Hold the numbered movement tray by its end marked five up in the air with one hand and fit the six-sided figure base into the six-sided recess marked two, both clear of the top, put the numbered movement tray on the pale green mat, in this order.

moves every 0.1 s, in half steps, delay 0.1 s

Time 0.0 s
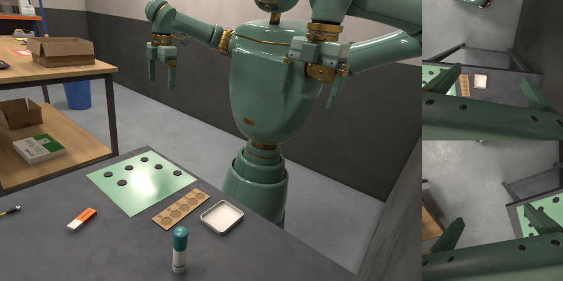C527 R462558462500600500567500426110e449504534 L559538390500600500567500426110e630495399

hold
R502498496500504500500 L496500500500506500500
R505498490502510499494 L488502496500516500496e487510489
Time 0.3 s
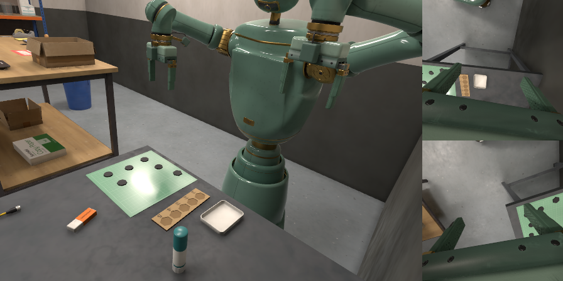C527 R462558462500600500567500425110e449504534 L559538390500600500567500426110e630495399

R511498479504522495500 L475508489500534500500e471522480
R517496466505534490494 L462512483500552500495e458522477
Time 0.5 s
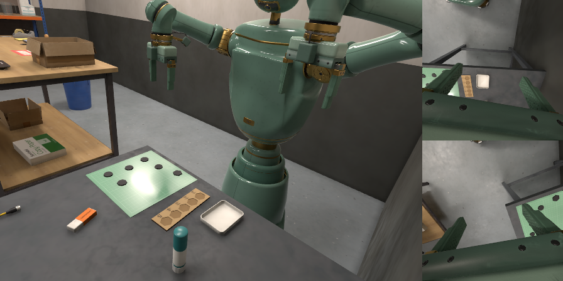C527 R463558461501600501564500423104e449504532 L558539389500600500563500422106e629495398

R522496456507542489500 L451514481501564497500
R523496453507546489493 L446514481499570498496
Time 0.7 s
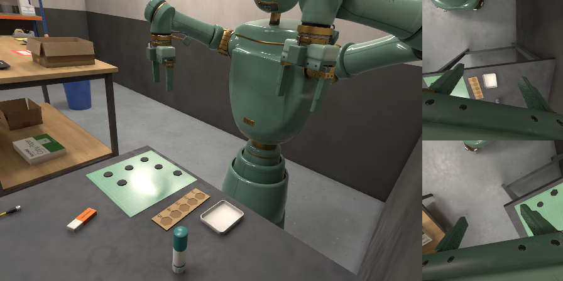C527 R465557457506600503551500414098e450505528 L553540387501600500541500409101e624498395

R522496452504546488500 L445516479500572500500
R522494452502546487494 L445516479500570500495
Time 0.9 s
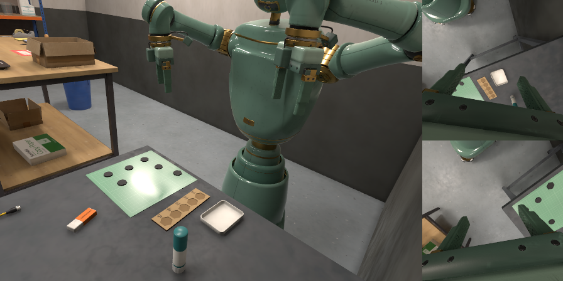C527 R467557451511599505535501406091e453505522 L547542385502600500516500401097e618498393

R524494450501546486500 L445516479497570499500
R524496450499546487494 L445514479497572499496
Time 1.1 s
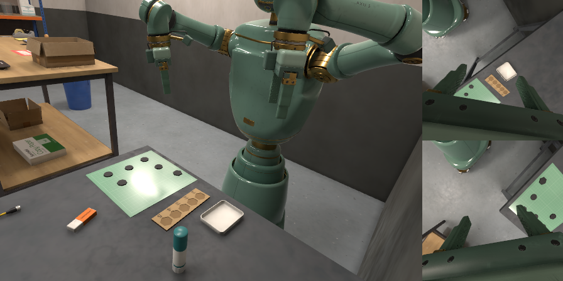C527 R470557446517599503518500402085e455507517 L541544382503600500489501401092e612500392

R523496449499546487500 L445514479498572501500
R522494447499546487494 L445516479498572501495
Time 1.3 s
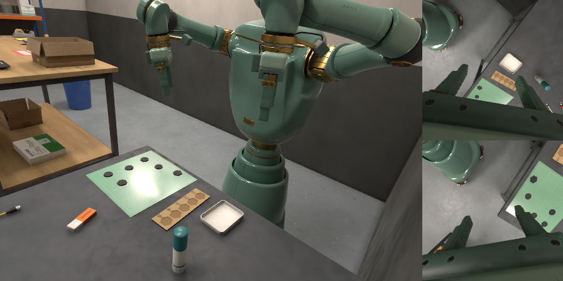C527 R472556442521598501504500400079e456509513 L536545380503600499469500405088e605502390

R523494446496546486500 L446516477497572499500
R523494449494546487494 L446514477497572499496
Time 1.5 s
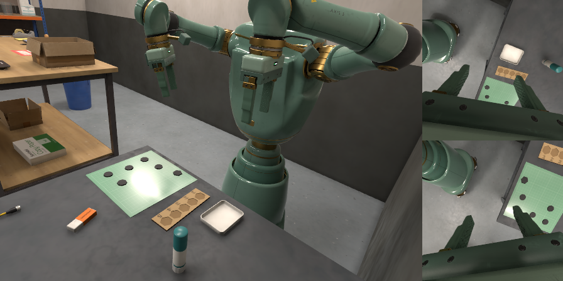C527 R474556436526597497487501401073e459510509 L530547378503600499445501417083e599505389

R523494449494546487500 L445514479497572499500
R521494445493546488493 L445514479496572500495
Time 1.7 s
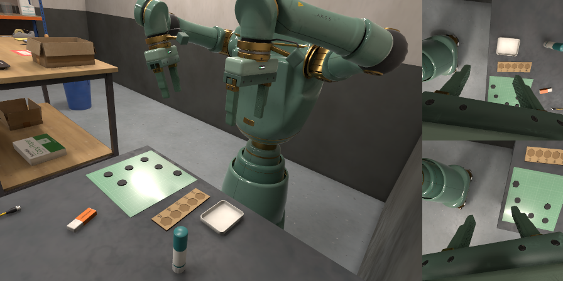C527 R477555428530595489465501406067e460513507 L523550375503600498420501440079e592508389

R521494445491546489500 L444514478497572502500
R519494446489546490494 L444514478497572502496
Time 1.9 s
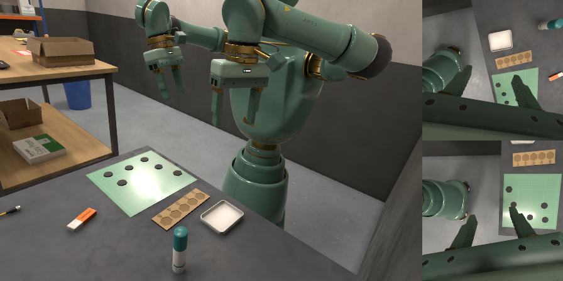C527 R479555424532593484453501412060e461514504 L518551373503600497409501458074e586511390

R519494446489546490500 L443514479496572500500
R518492445489546490494 L443514479496572500495
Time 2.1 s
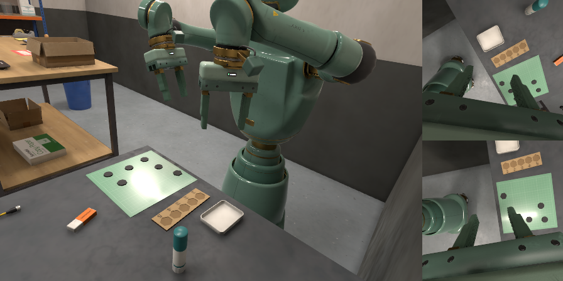C527 R481554418532592476438500421054e462516503 L512553370501600496401500484070e580514391

R516492446488546491500 L443514479497572502500
R516492446486546492500 L444512478495570503500
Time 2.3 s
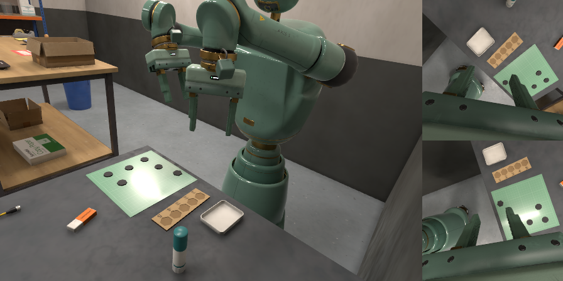C527 R483554410530589465423501436048e464518501 L504555367500600496402501518065e572517393

R515494451487540494500 L451510481495562503500
R512494462489532497500 L461508486497550502500
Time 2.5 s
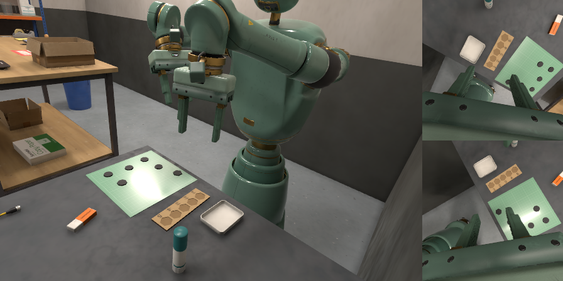C527 R485553404526586456413501451048e465520500 L499557365498600495409500542065e565520396

R507494477492522498500 L475504489497532502500
R504496491496510500497e502510496 L488498496497516502500
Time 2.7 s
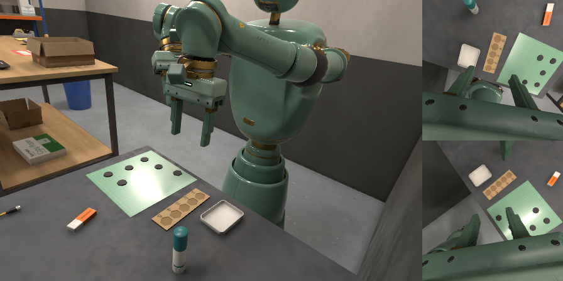C527 R486553401522585451408500460048e466521498 L495558364497600496418500557065e559520400

R502498499498502501497 L495496499
R503500501
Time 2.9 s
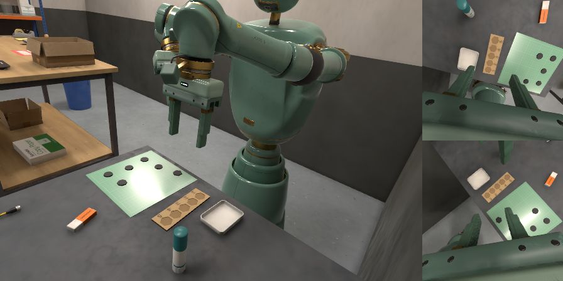C527 R486552400520584450407500463045e466522498 L494558363496600495420500560065e557520401

hold
hold
hold
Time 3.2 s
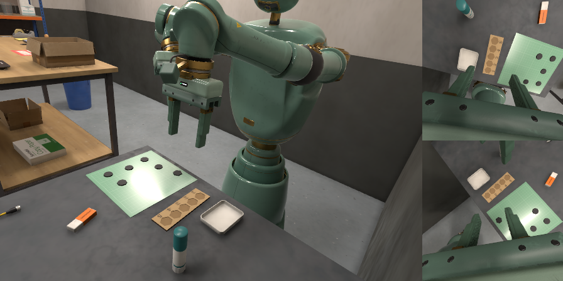C527 R486553400520584450407500462045e466522498 L494558363496600495420500560065e557520401

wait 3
R501498502 L503496501
hold
hold
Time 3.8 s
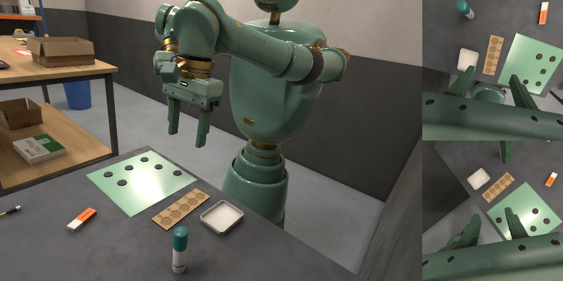C527 R486553400520584450407500462045e466522498 L494558363496600495420500560065e557520401

R501498502
R501502502 L499504503
R500514500e493508500 L499516503e499522494
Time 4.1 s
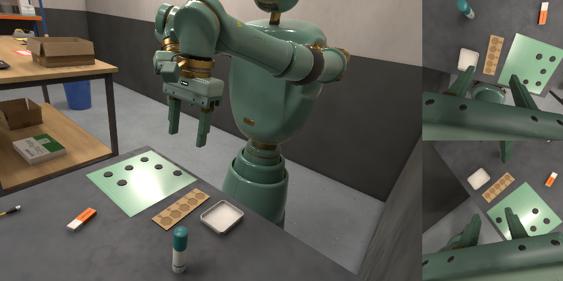C527 R486553400520584450407500462045e466522498 L494558363496600495420500560065e557520401

R500530500e487520498 L500530500e499546487
R499544498502500499500e483532499 L501544497501500497500e500558481
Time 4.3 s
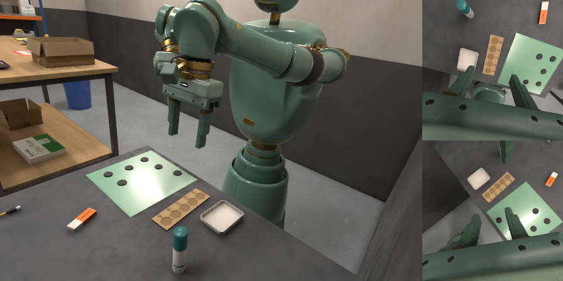C527 R486554400520584450407500462045e466523498 L494559363496600495420500560065e557522400

R497550499e479540496 L499552498e503564477
R498552501e477544497 L498552501e504568476
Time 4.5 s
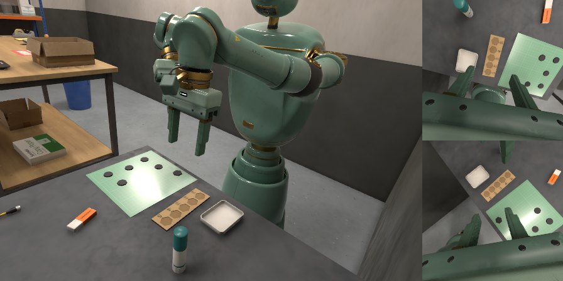C527 R486559400521584450407500462045e464526498 L494564363496600495420500560065e557528398

R500546500e477542497 L501548502e506562475
R503542501e479540496 L501542502e506554475
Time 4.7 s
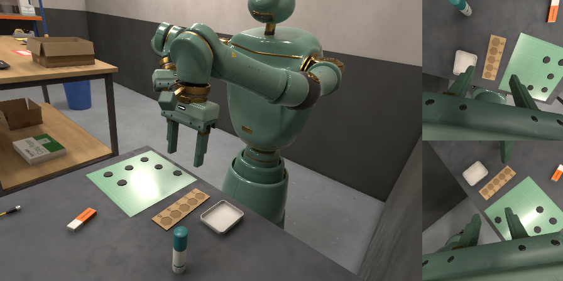C527 R486565400521584450407501462045e461531497 L493571363497600495420501560065e558536396

R501544502e479542496 L502542499e504552476
R500542500e479540496 L501542502e505550478
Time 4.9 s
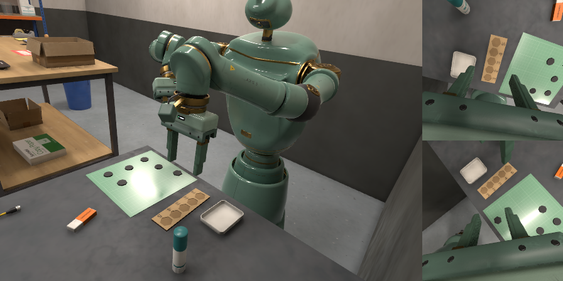C527 R486570400521584450407501462045e459536497 L494576363497600495420501560065e559542393

R501536502e481538495 L501538502e505544478
R501534502e481536495 L501534502e504540479
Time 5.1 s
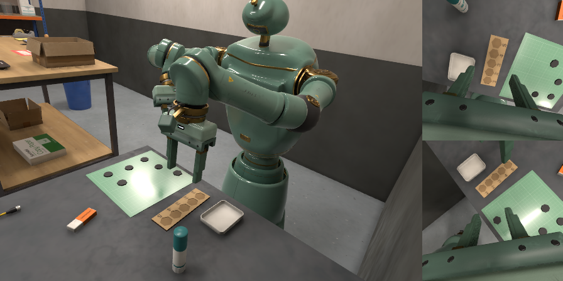C527 R486574400521584450407500462045e457540496 L493579363497600495420501560065e559548390

R501538502e481538495 L501536502e505542478
R501538502e481538495 L501538502e507542477
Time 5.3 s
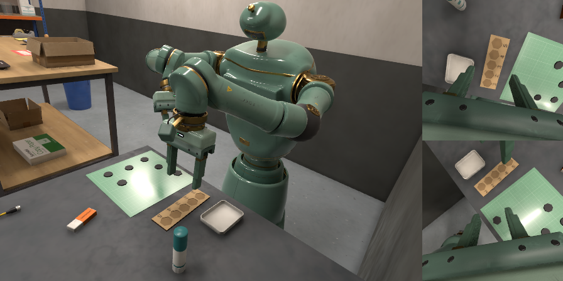C527 R486579400521584450407500462045e455544496 L493585363497600495420501560065e560552388

R501536502e480538494 L503538501e507538477
R504536502e480536494 L502534503e507536477
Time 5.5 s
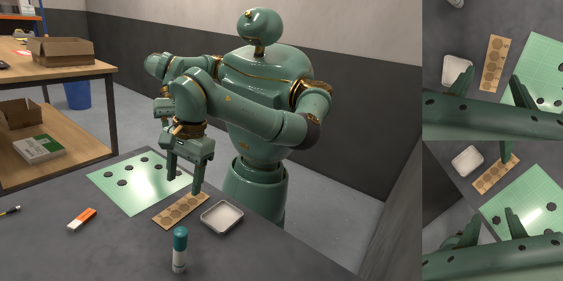C527 R486583400521584450407500462045e453549495 L494589363497600495420501560065e561557385

R504530502e480532494 L502528503e507532477
R502518503e484522496 L503516501e507520481
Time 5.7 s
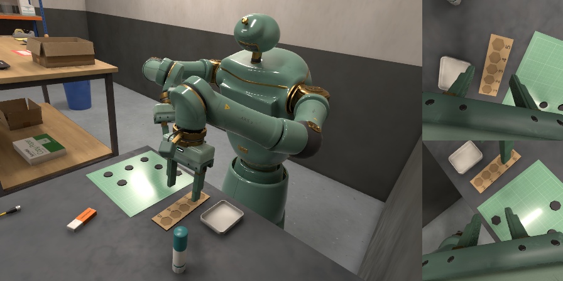C527 R486588400521584450407500462045e450553495 L494593363497600495420501560065e562561383

R502504503498500501500 L504502502501500502500e507504489
hold
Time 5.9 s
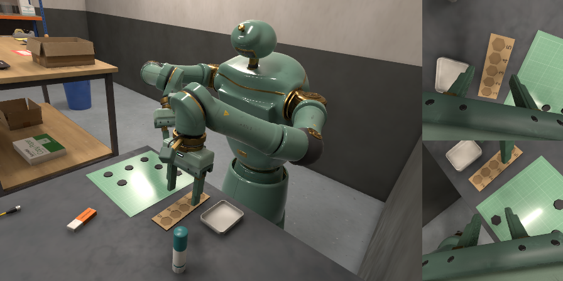C527 R486590400521584450407501462045e449555494 L494595363497600495420501560065e562564380

R504496502
hold
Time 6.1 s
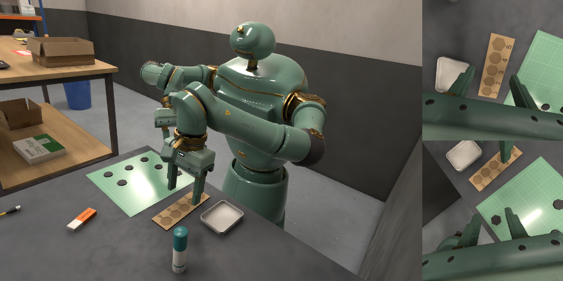C527 R486589400520584449407500462045e448555494 L494595363496600495420500560065e563563380

hold
L491506494
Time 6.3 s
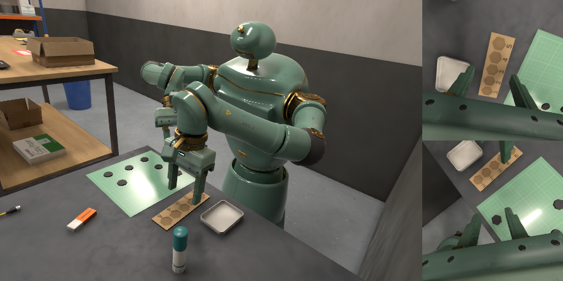C527 R486589400520584449407500462045e448555494 L494595363496600495420500560065e563563380

L483510484497500499500
L471522471
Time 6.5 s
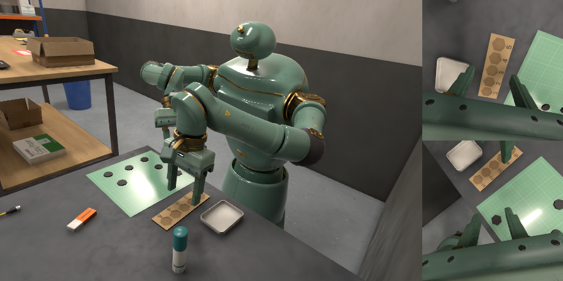C527 R486589400520584449407500462045e448555494 L493595363496600495420500560065e562564380

L461530458
L461532458
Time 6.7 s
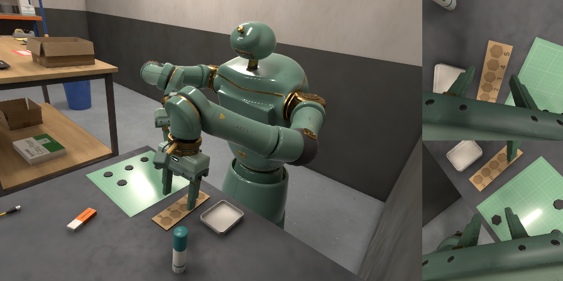C527 R486590400520584449407500462045e448555494 L490598360496600494420501560065e558565382

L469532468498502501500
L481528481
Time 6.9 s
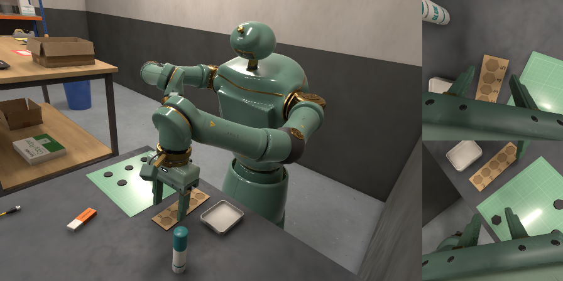C527 R486590400520584449407500462045e448555494 L486601355497600495420500560065e552566385

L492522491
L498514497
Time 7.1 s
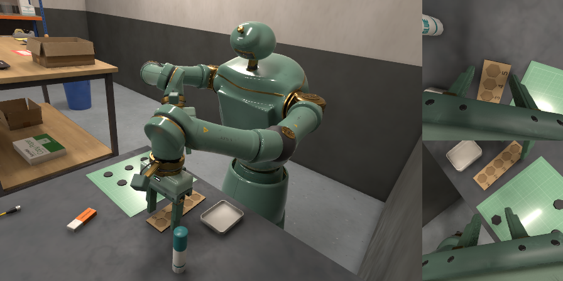C527 R486590400520584449407500462045e448555494 L484605353497600495420501560065e548567387

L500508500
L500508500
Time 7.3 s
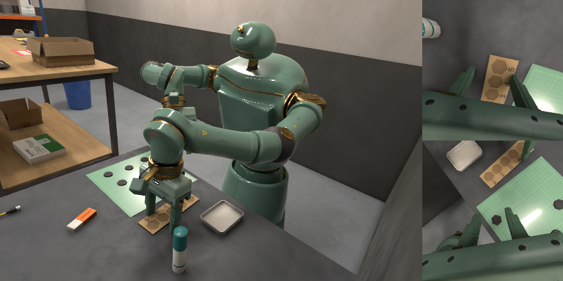C527 R486589400520584449407500462045e448555494 L483606352496600494420500561065e548567388

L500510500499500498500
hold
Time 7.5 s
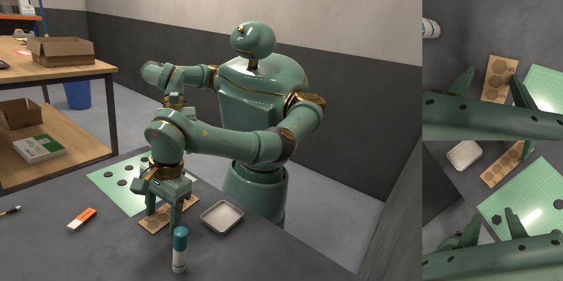C527 R486590400520584449407500462045e448555494 L483606352496600494420500561065e548567387

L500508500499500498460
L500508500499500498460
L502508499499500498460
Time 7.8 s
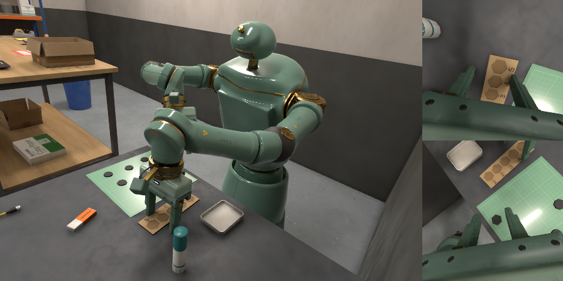C527 R486590400520584449407500462045e448555494 L483606352496600494420500561065e548567388

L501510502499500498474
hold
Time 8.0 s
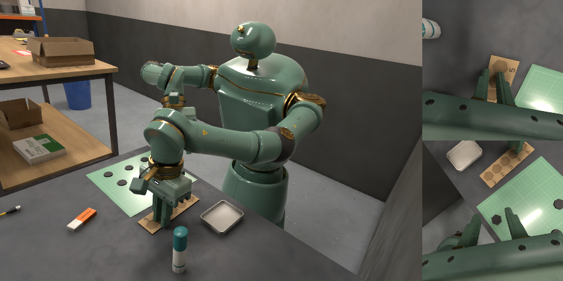C527 R486590400520584449407500462045e448555494 L483606352496600494421500561013e548567388

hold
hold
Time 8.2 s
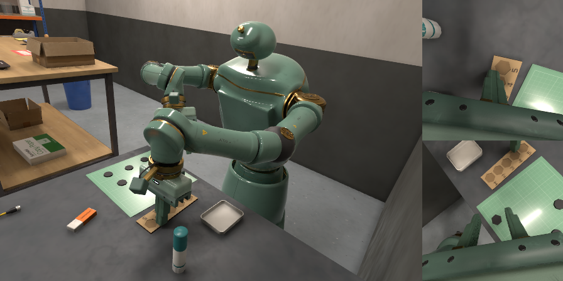C527 R486590400520584449407500462045e448555494 L483606352496600494421501561000e548567388

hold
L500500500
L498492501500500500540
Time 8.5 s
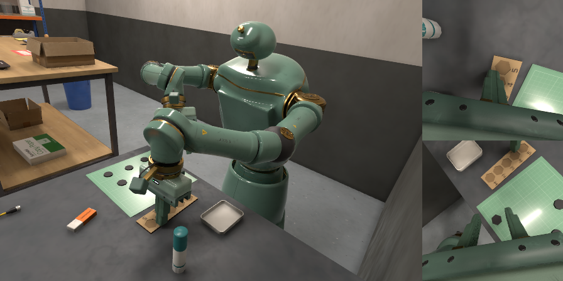C527 R486590400520584449407500462045e448555494 L483606352497600493421501561000e548567388

L490484499499500503540
L484480496498500504540
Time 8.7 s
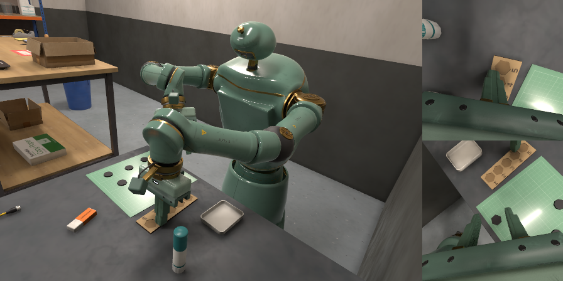C527 R486590400520584449407500462045e448555494 L483606352497600494421501561009e547567388

L473488493496500505519
L464498491496500505500
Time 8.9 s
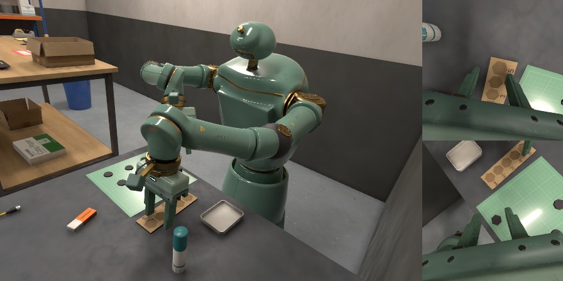C527 R486590400520584449407500462045e448555494 L481604351496600493421501561049e545565389

L473500493496500505500
L486500497
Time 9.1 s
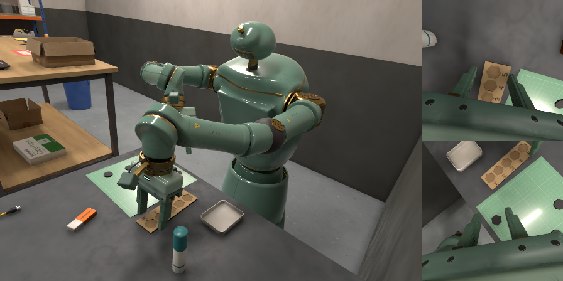C527 R486590400520584449407500462045e448555494 L477604350494599492420500561058e541563393

L496498498
hold
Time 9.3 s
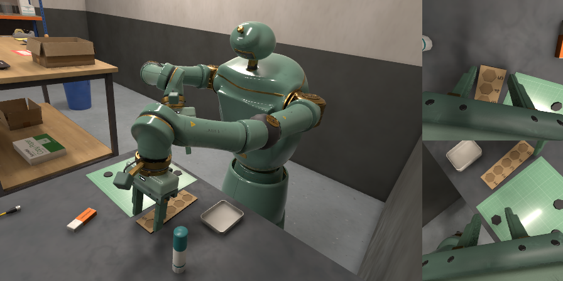C527 R486590400520584449407500462045e448555494 L476604350493599491421500561058e539562394

hold
hold
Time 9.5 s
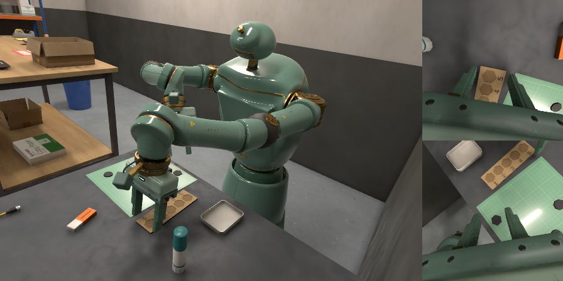C527 R486590400520584449407500462045e448555494 L476604350493599491421500561058e539562394

L500504500
L500510500
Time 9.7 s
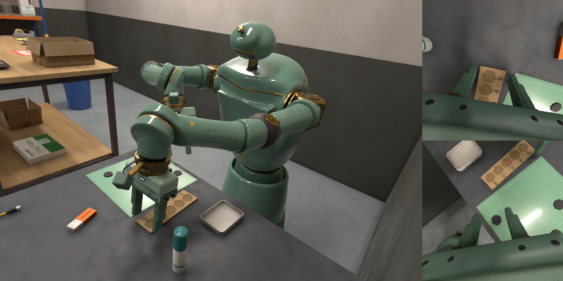C527 R486590400520584449407500462045e448555494 L476604350493599491420500561058e539562394

L499514503499498498500
L501514502
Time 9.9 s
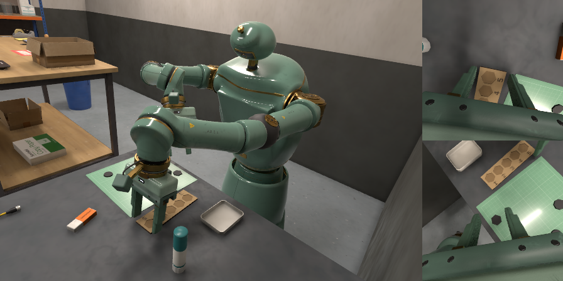C527 R486590400520584449407500462045e448555494 L475605350493599491420500561058e539562394

L500510500
hold
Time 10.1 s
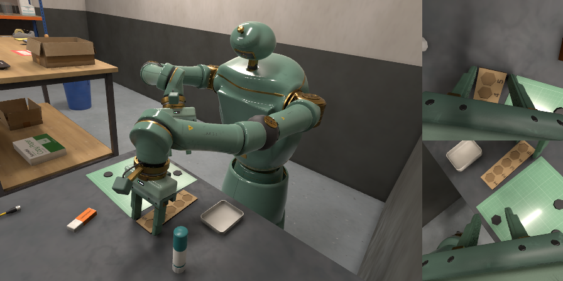C527 R486590400520584449407500462045e448555494 L475607350494599490420501560058e539563395

hold
hold
L501500502500500500460
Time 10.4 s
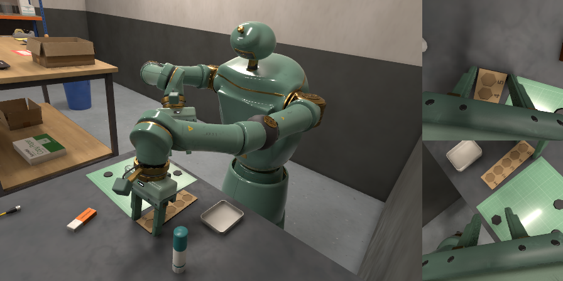C527 R486590400520584449407500462045e448555494 L475607350494599490420501560058e538563395

L501500502500500500460
L501500502500500500460
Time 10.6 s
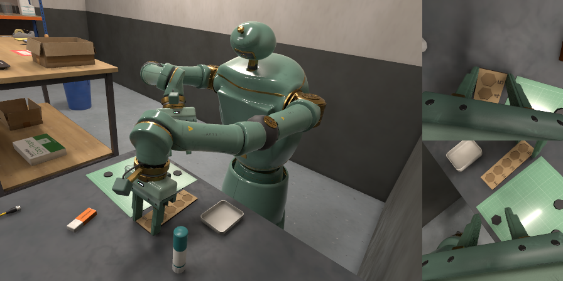C527 R486590400520584449407500462045e448555494 L475607350493599490420501560049e538563395

L500500500500500500490
L500500500500500500490
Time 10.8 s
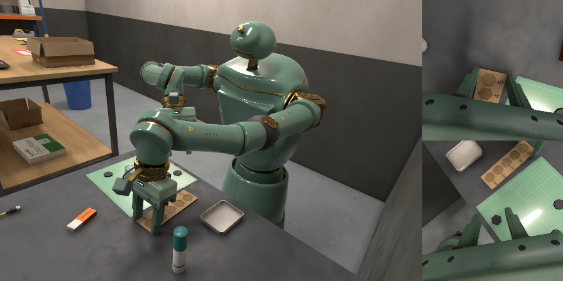C527 R486590400520584449407500462045e448555494 L475607350493599491420500560049e539563395

L501500502500500500490
hold
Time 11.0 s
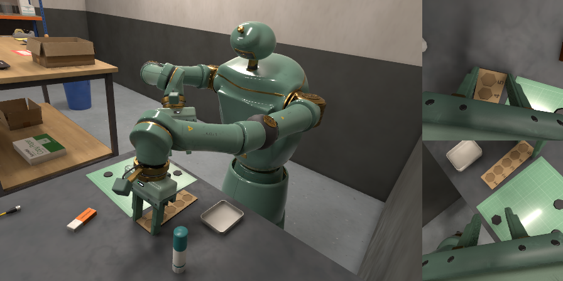C527 R486590400520584449407500462045e448555494 L475607350493599491420500560049e538563395

hold
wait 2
R500502500 L500490500
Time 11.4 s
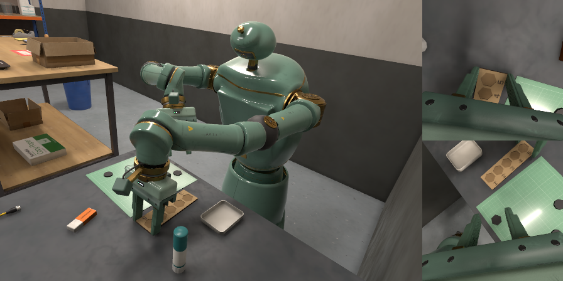C527 R486590400520584449407500462045e448555494 L475607350493599491420500560049e539563395

R500506500 L503478501
R501510502497500499500 L504456502
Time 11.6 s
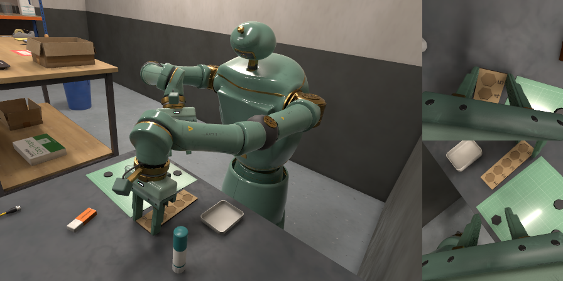C527 R486590400520584449407500462045e448556494 L475607350494599491420500560049e538563395

R503516501 L508440502498496501500
R503518501496500498500 L519434505500486500500
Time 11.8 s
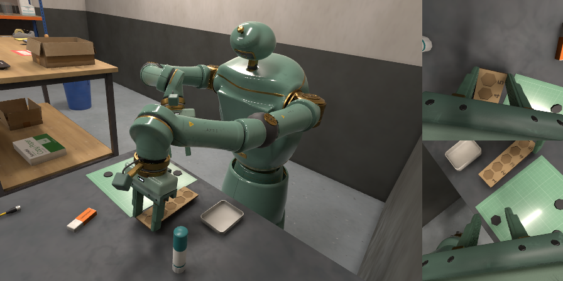C527 R486591400521583449407500462045e448556494 L476602350493599491420500560049e538561395

R503520498 L533436504500476500500
R502520499497500499500 L542444507500470500500
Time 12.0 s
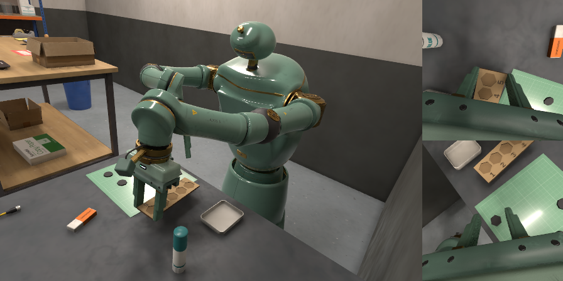C527 R486593400521583448407500462045e447558495 L477595350494599490417501556049e539558394

R502520499497500499500 L546454507500466500500e546490468
R500516500497500499500 L541466506502470499500
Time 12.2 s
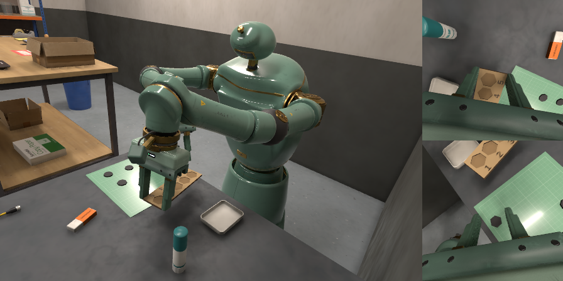C527 R487596400521582447407500462045e447560495 L481589350494599488412500547049e544558391

R500510500497500499500 L534474505503478501500
R500506500 L519484505502488499500
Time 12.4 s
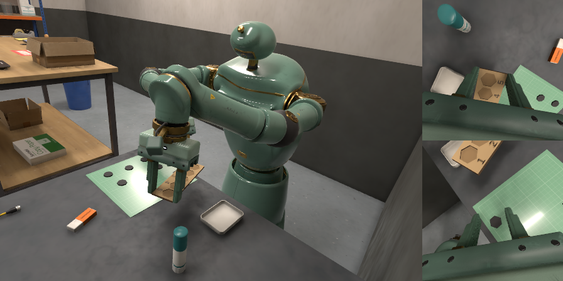C527 R487598399522582446407500462045e447562495 L486585351496599488407500536049e549556388

L508492502502494499500
hold
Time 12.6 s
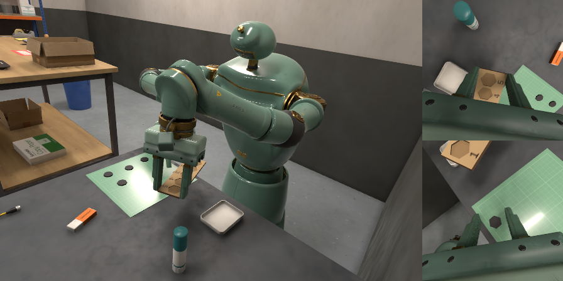C527 R486599399522581446407500462045e447562495 L488583351496599488405500531049e551555387

R501498502
hold
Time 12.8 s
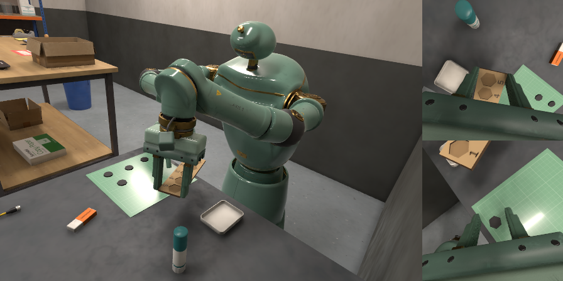C527 R486599399522581446407500462045e447562495 L488583351496599488405500530049e551555387

hold
R501502502500502500487
R501508502
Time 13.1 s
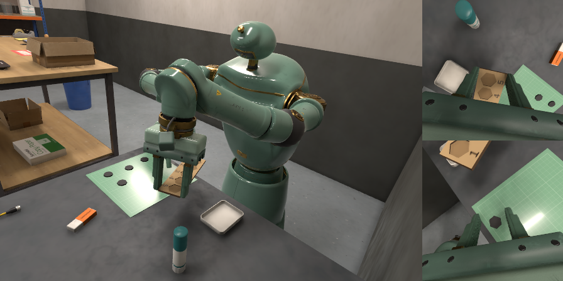C527 R486599399522581446407500463045e447562495 L488583351496599488405500530049e551555387

R501516502
R501520502499500498500
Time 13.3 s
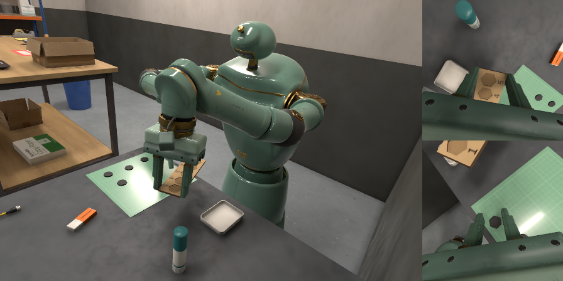C527 R486600399521581446407500463032e447563495 L488583351496599488405500530049e551555387

R501520502
R501518502
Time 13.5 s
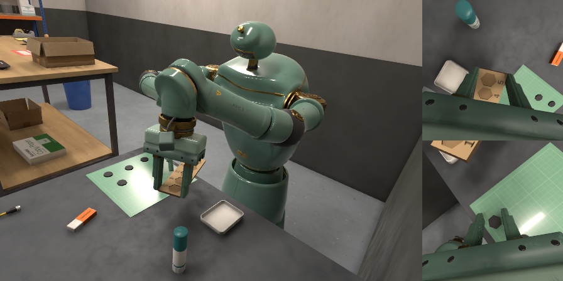C527 R486603399522581445407501463032e446565496 L488583351496599488405500530049e551555387

R501512502
hold
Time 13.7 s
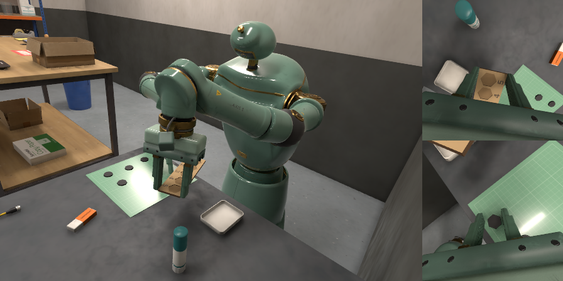C527 R487604400522581446407501463032e446566496 L488583351496599488405500530049e551555387

R501500502
R501500502500500500489
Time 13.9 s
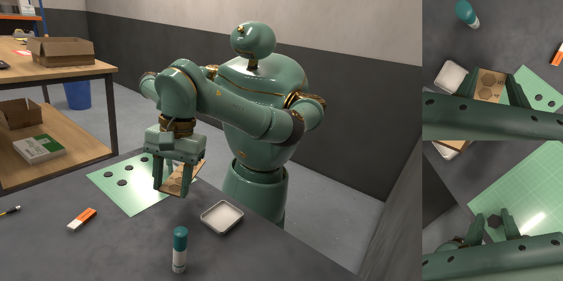C527 R486605400522581445407501463032e446566496 L488583351496599488405500530049e551555387

hold
R500498500
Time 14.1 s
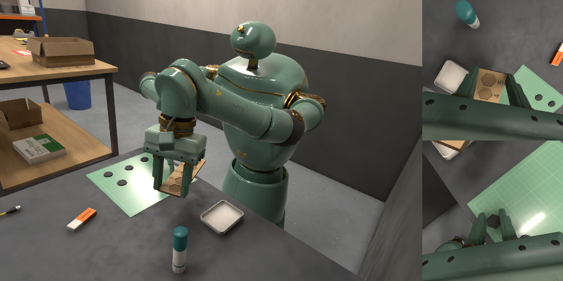C527 R486605400522581445407501463024e446566496 L488583351496599488405500530049e551555387

hold
R501498502498500501495
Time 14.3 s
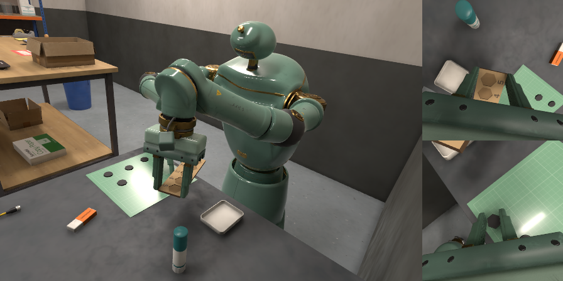C527 R486605400522581446407501463025e446566496 L488583351496599488405500530049e551555387

hold
R501498502500500500500
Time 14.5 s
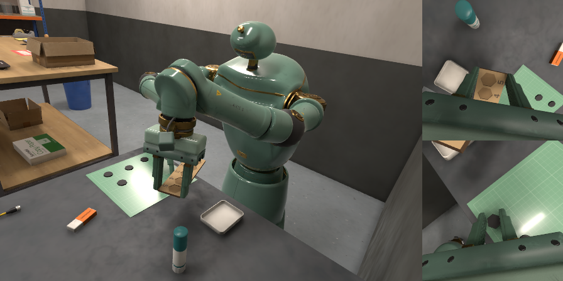C527 R486605400522581445407500463024e446566496 L488583351496599488405500530049e551555387

hold
hold
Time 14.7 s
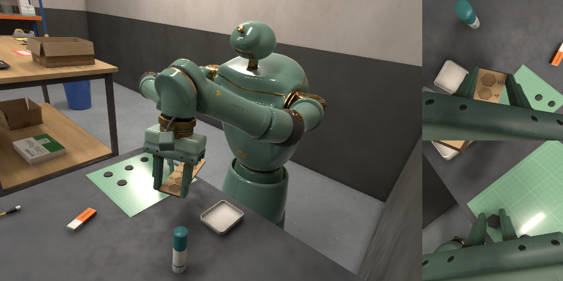C527 R486605400522581445407500463024e446566496 L488583351496599488405500530049e551555387

R503484501
R503466501
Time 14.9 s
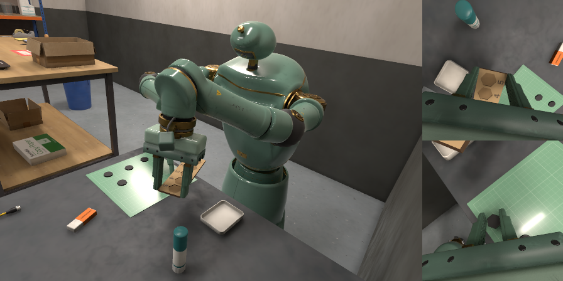C527 R486605400522581445407500463024e446566496 L488583351496599488405500530049e551555387

R502440499497502499500
R502416499495506499500
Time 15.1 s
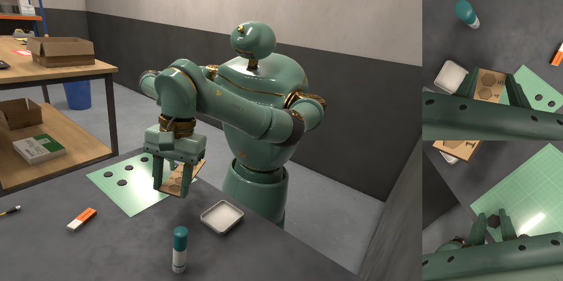C527 R487600400522581445407500463024e446565496 L488583351496599488405500530049e551555387

R503402498489512497500 L498498508
R506402494484516496500 L495498519
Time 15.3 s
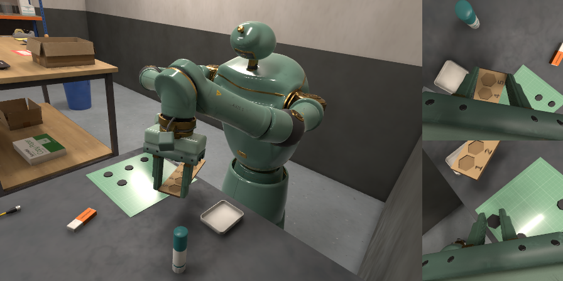C527 R486593399521579443406500465024e446560496 L488583351496599488405500530049e551555387

R505420492481518495500 L488498545
R503444493482516497500 L478498567
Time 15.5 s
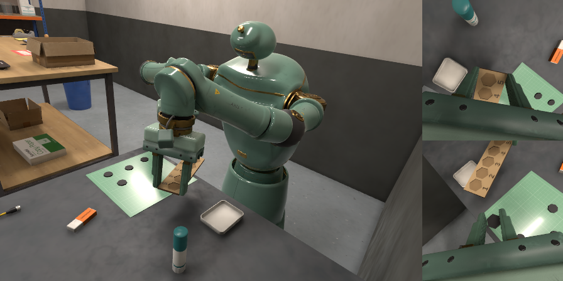C527 R487580398518574436404500473024e446556497 L487583354496599488405500530049e551555387

R502474496487510498500 L471498583
R501496497495506499500 L470498589
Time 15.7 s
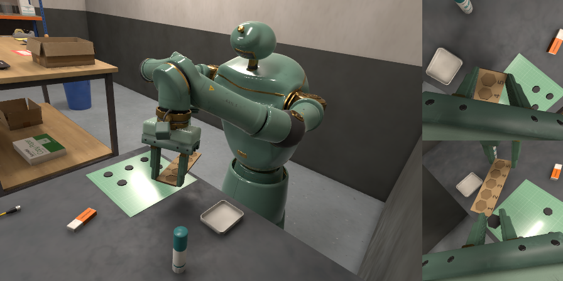C527 R487575398515570430402499478024e446554498 L484583362496599488405500530049e551555386

R502504499 L475498574503498501500
L483498553
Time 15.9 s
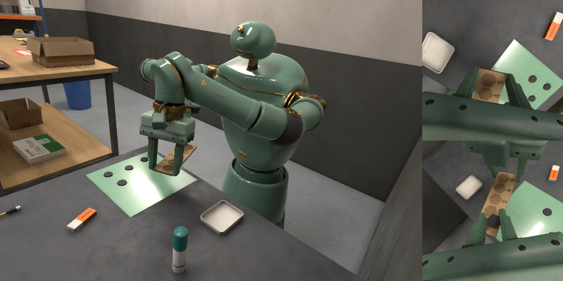C527 R487575397514569429402499479024e446554498 L481583369496599487405500530049e550555387

R501500502 L492498529
L497498511
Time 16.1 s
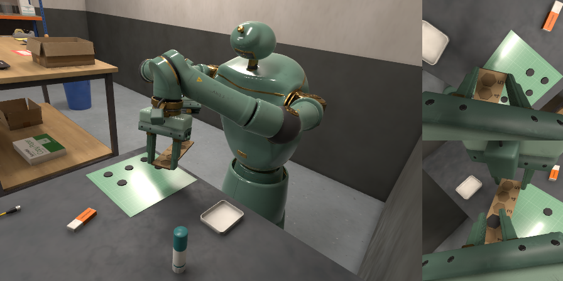C527 R487576397514569429402500480024e446554498 L479583376496599488404500529049e549554388

hold
hold
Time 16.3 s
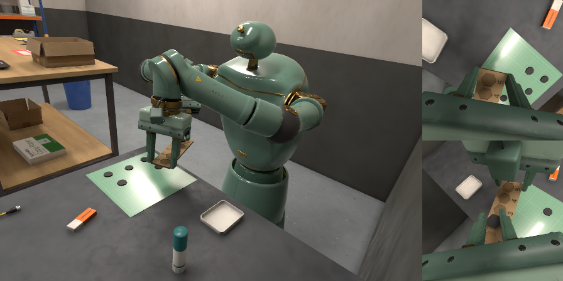C527 R487576397514569429402500480024e446554498 L479583376496599489404500529049e548554388

R501504502
R501512502501500502500
R502516499
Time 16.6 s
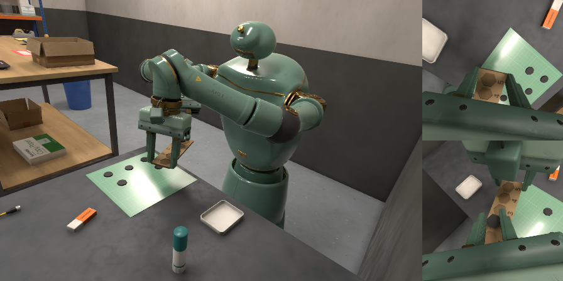C527 R487576397514569429402500480024e446555498 L479583376496599489404499529049e548554388

R503514501503500501500
R501510502
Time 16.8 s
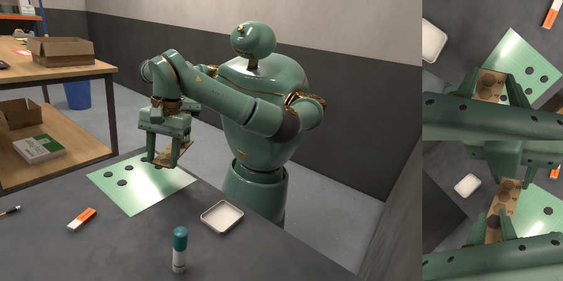C527 R487578397514570430402499480024e446555498 L479583376496599489404500529049e548554388

R501506502
hold
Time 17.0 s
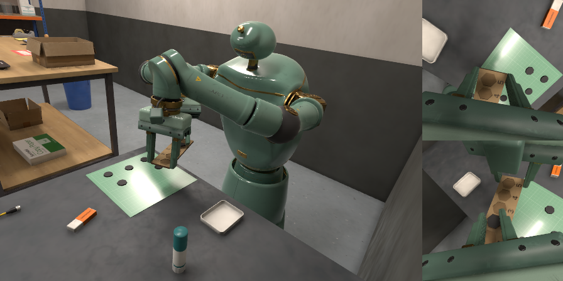C527 R487579397514570430402499480024e446556497 L479583376496599489404500529049e548554388

R501500502
R500500504
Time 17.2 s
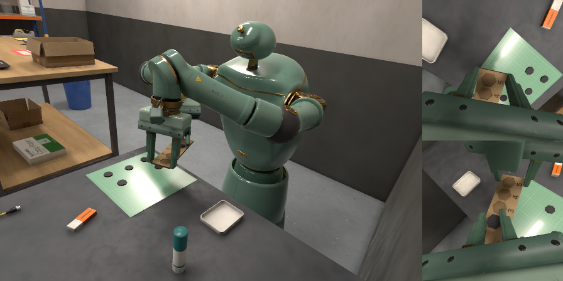C527 R487580397514570430402499480024e446556497 L479583376496599489404500529049e548554388

hold
R501500502
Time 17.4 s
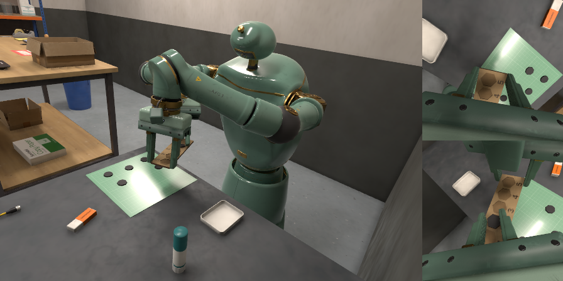C527 R487580397514570430402499480024e445556498 L479583376496599489404500529049e548554388

R501500502
hold
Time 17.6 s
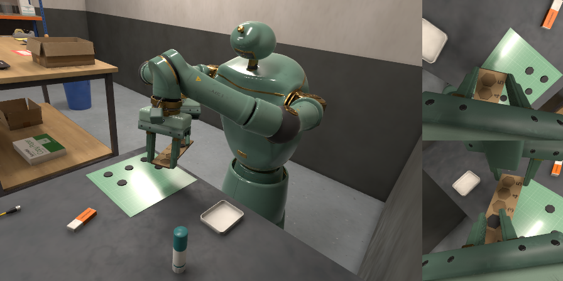C527 R487580398514570430402499480024e445556498 L479583376496599489404500529049e548554388

R501500502
hold
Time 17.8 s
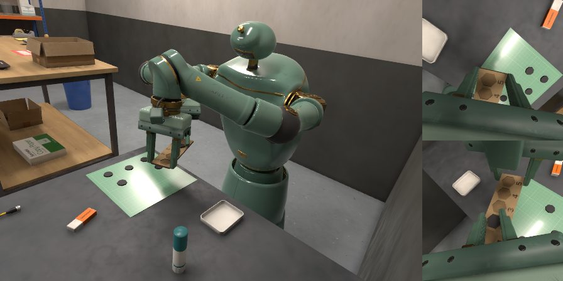C527 R487580398514570430402499480024e445556498 L479583376496599489404499529049e548554388

hold
R501498502500500500510
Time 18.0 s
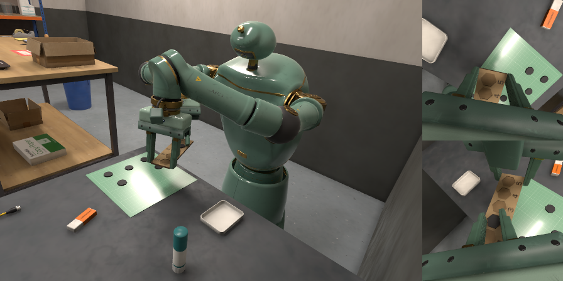C527 R487580398514570430402499480024e445556498 L479583376496599488404499529049e548554388

R501498502500500500507
hold
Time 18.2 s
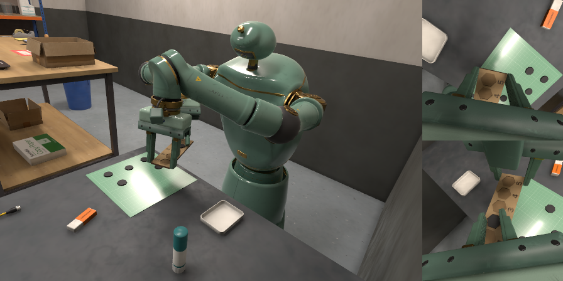C527 R487580398514570430402499480026e445556498 L479583376496599489404499529049e548554388

hold
hold
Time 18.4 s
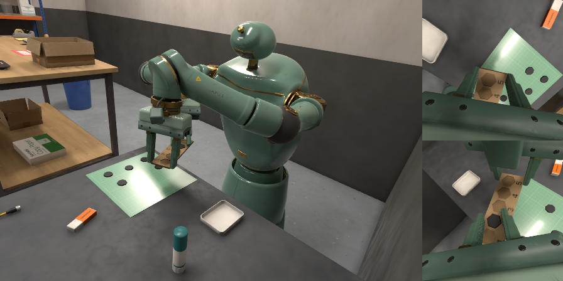C527 R487580398514570430402499480031e445556498 L479583376496599489404499529049e548554388

R501490502
R501480502500500500515
R503474501
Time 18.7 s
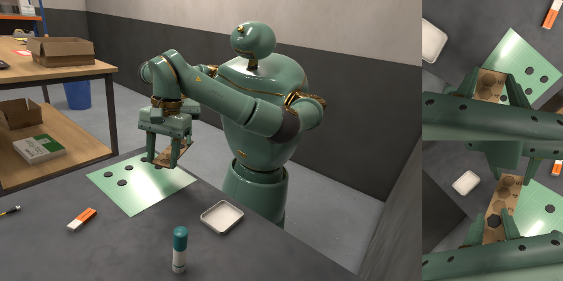C527 R487580398514570430402499480031e445556498 L479583376496599489404500529049e548554388

R503476501
hold
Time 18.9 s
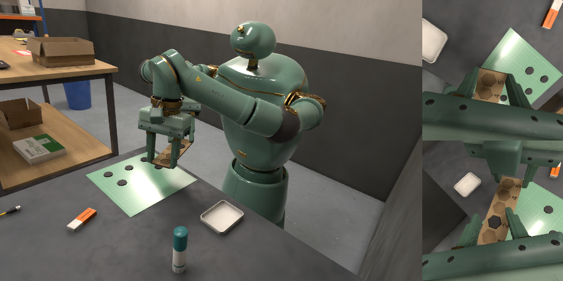C527 R487577398514570430402499480046e446554498 L479583376496599489404500529049e548554388

R501494502
hold
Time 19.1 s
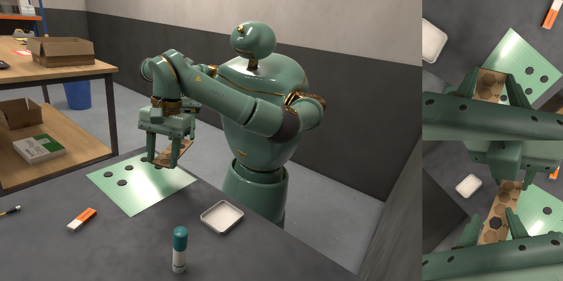C527 R487575398514570430402499480046e446553497 L479583376496599489404500529049e548554388

hold
R495492510 L493506500500504500500
R487484522 L481518495499510498500
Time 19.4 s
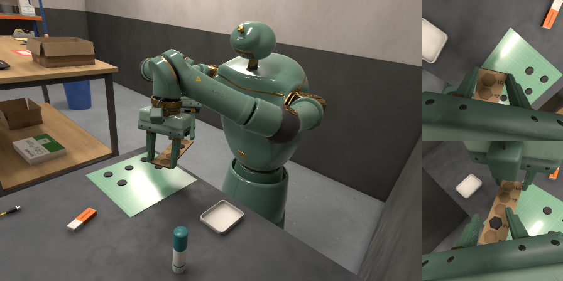C527 R488575398514570430402499480046e446553497 L479583376496599489404500529049e548554388

R468478536 L463538490499518498500
R448478546 L450556483500524500500
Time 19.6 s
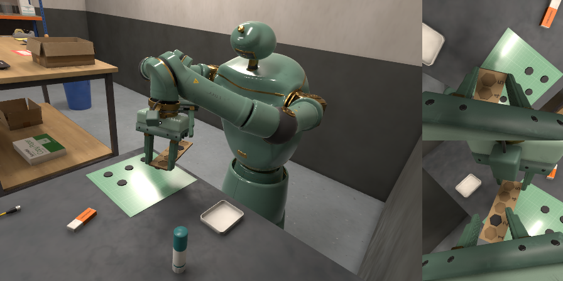C527 R486574400514570430402499480046e445553500 L477585376496599489406500533049e546555390

R431484549 L450570483498524501500
R428492546 L459574487498520501500
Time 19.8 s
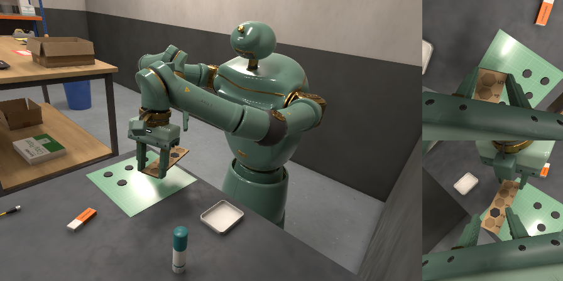C527 R480571405514570430402499480046e441552505 L472591374496599490409501541049e540560393

R443494537 L476560491498514501500
R461496524 L491542496
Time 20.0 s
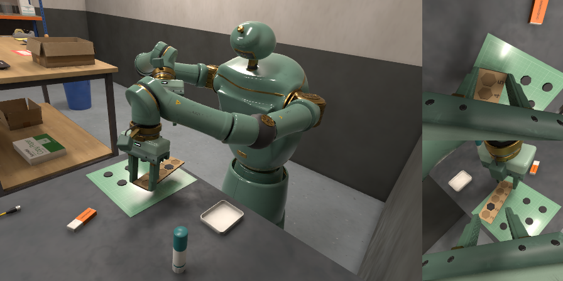C527 R474571408514570430402499480046e438553512 L468597373496599490412501547049e536564397

R481498511 L499524498
L500512500
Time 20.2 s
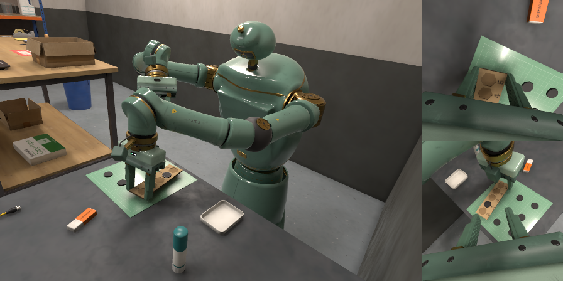C527 R468570412514570430402499480046e436554515 L466604372495599490414501550049e536567397

L501506502
hold
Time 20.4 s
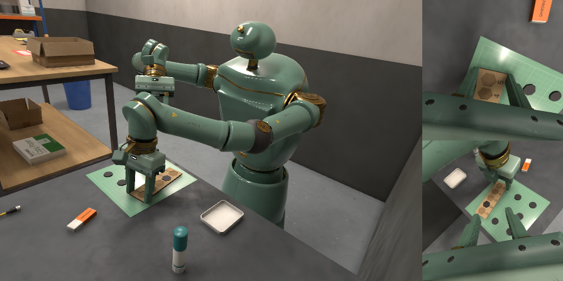C527 R467570413514570430402499480046e436554516 L466606372495599490414501551049e536568397

hold
hold
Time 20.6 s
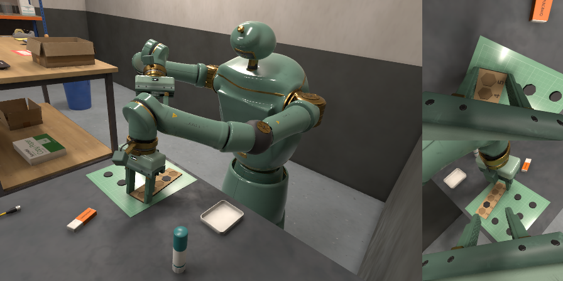C527 R467570413514570430402499480046e436554516 L466606372495599490414501550049e536568397

L500500500500500500510
hold
R501498502
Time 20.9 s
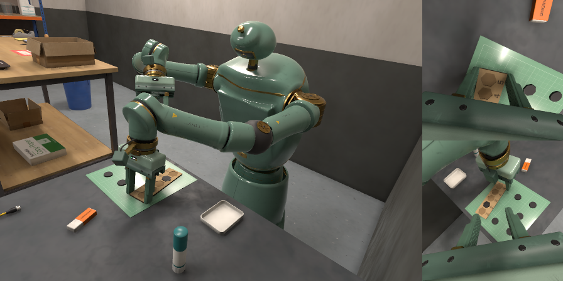C527 R467570413514570430402499480046e436554516 L466606372495599490414500550051e536568397

hold
hold
L503488501
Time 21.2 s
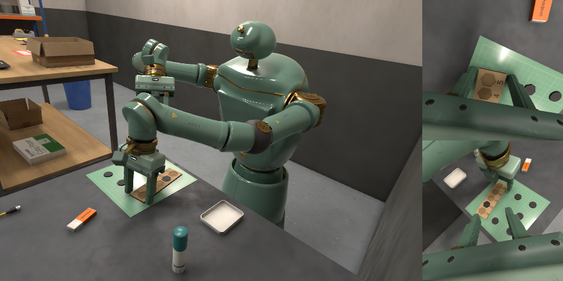C527 R467570413514570430402499480046e436554516 L465606372495599490414501550059e536568397

L504472500
L517446494
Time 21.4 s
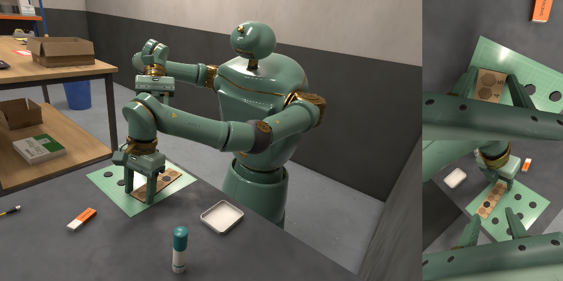C527 R467570413514570430402499480046e436554516 L466606372495599490414501550059e536567397

L535428488
L556424477
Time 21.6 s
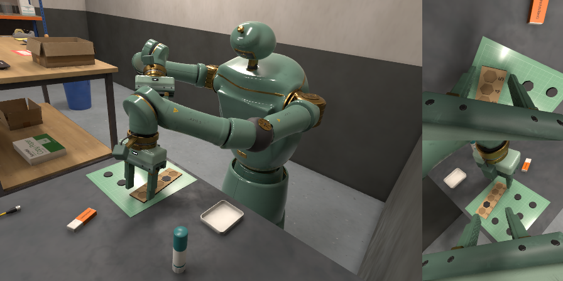C527 R467570413514570430402499480046e436554516 L466603372495599490414501550059e537565396

L573428470
L578434467
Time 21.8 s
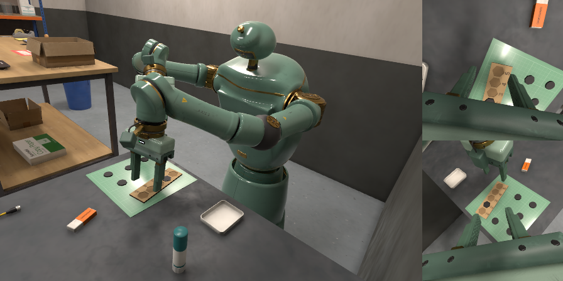C527 R467570413514570430402499480046e436554516 L473592369494599490414500550059e541562392

L571442471e561460465
L550458479e546462479
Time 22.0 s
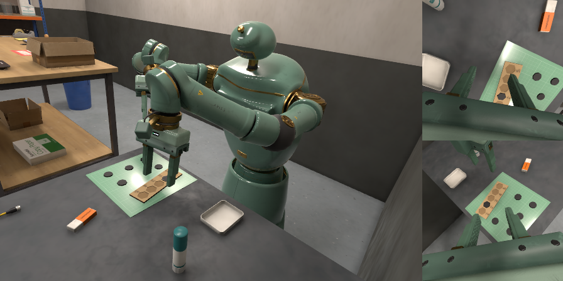C527 R467570413514570430402499480046e436554516 L481585365494599489414500550059e548559388

L530476489e526474489
L512488497
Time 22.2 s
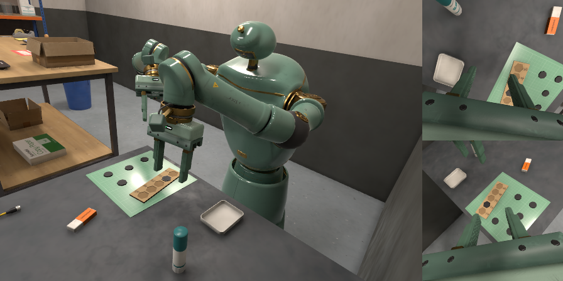C527 R467570413514570430402499480046e436554516 L487580363494599489414500550059e554555385

L504496500
hold
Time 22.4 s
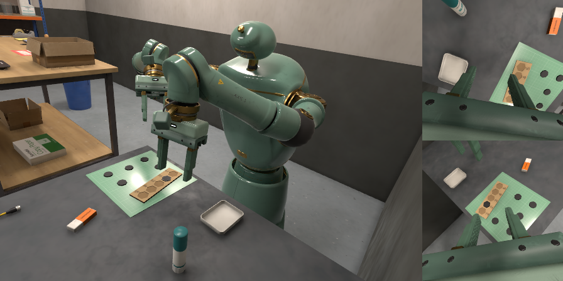C527 R467570413514570430402499480046e436554516 L488579362495599490414500550059e555553384

hold
hold
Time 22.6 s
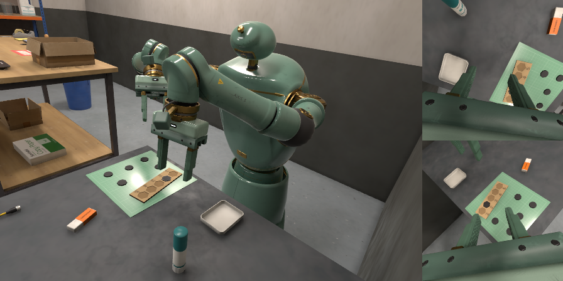C527 R467570413514570430402499480046e436554516 L488579362495599490414501550059e555553384

hold
hold
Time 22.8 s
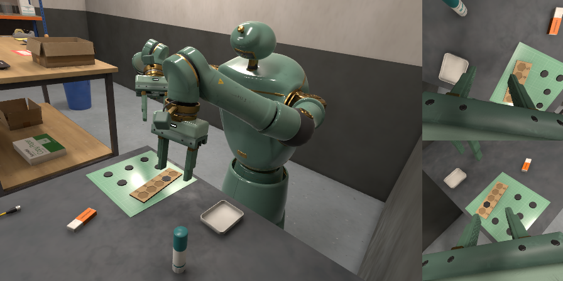C527 R467570413514570430402499480046e436554516 L488579362495599490414501550059e555553384

hold
hold
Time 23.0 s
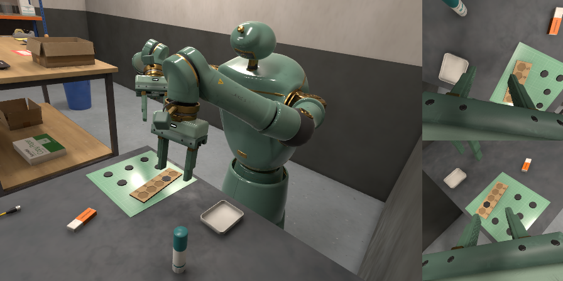C527 R467570413514570430402499480046e436554516 L488579362495599490414501550059e555553384

hold
hold
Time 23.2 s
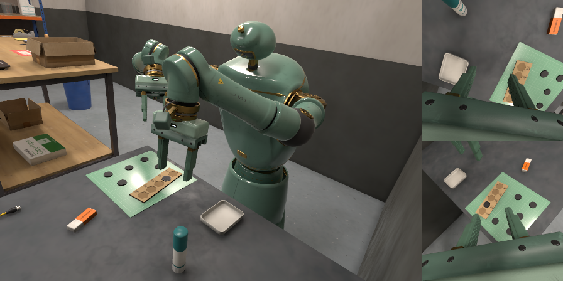C527 R467570413514570430402499480046e436554516 L488579362495599490414501550059e555553384

done
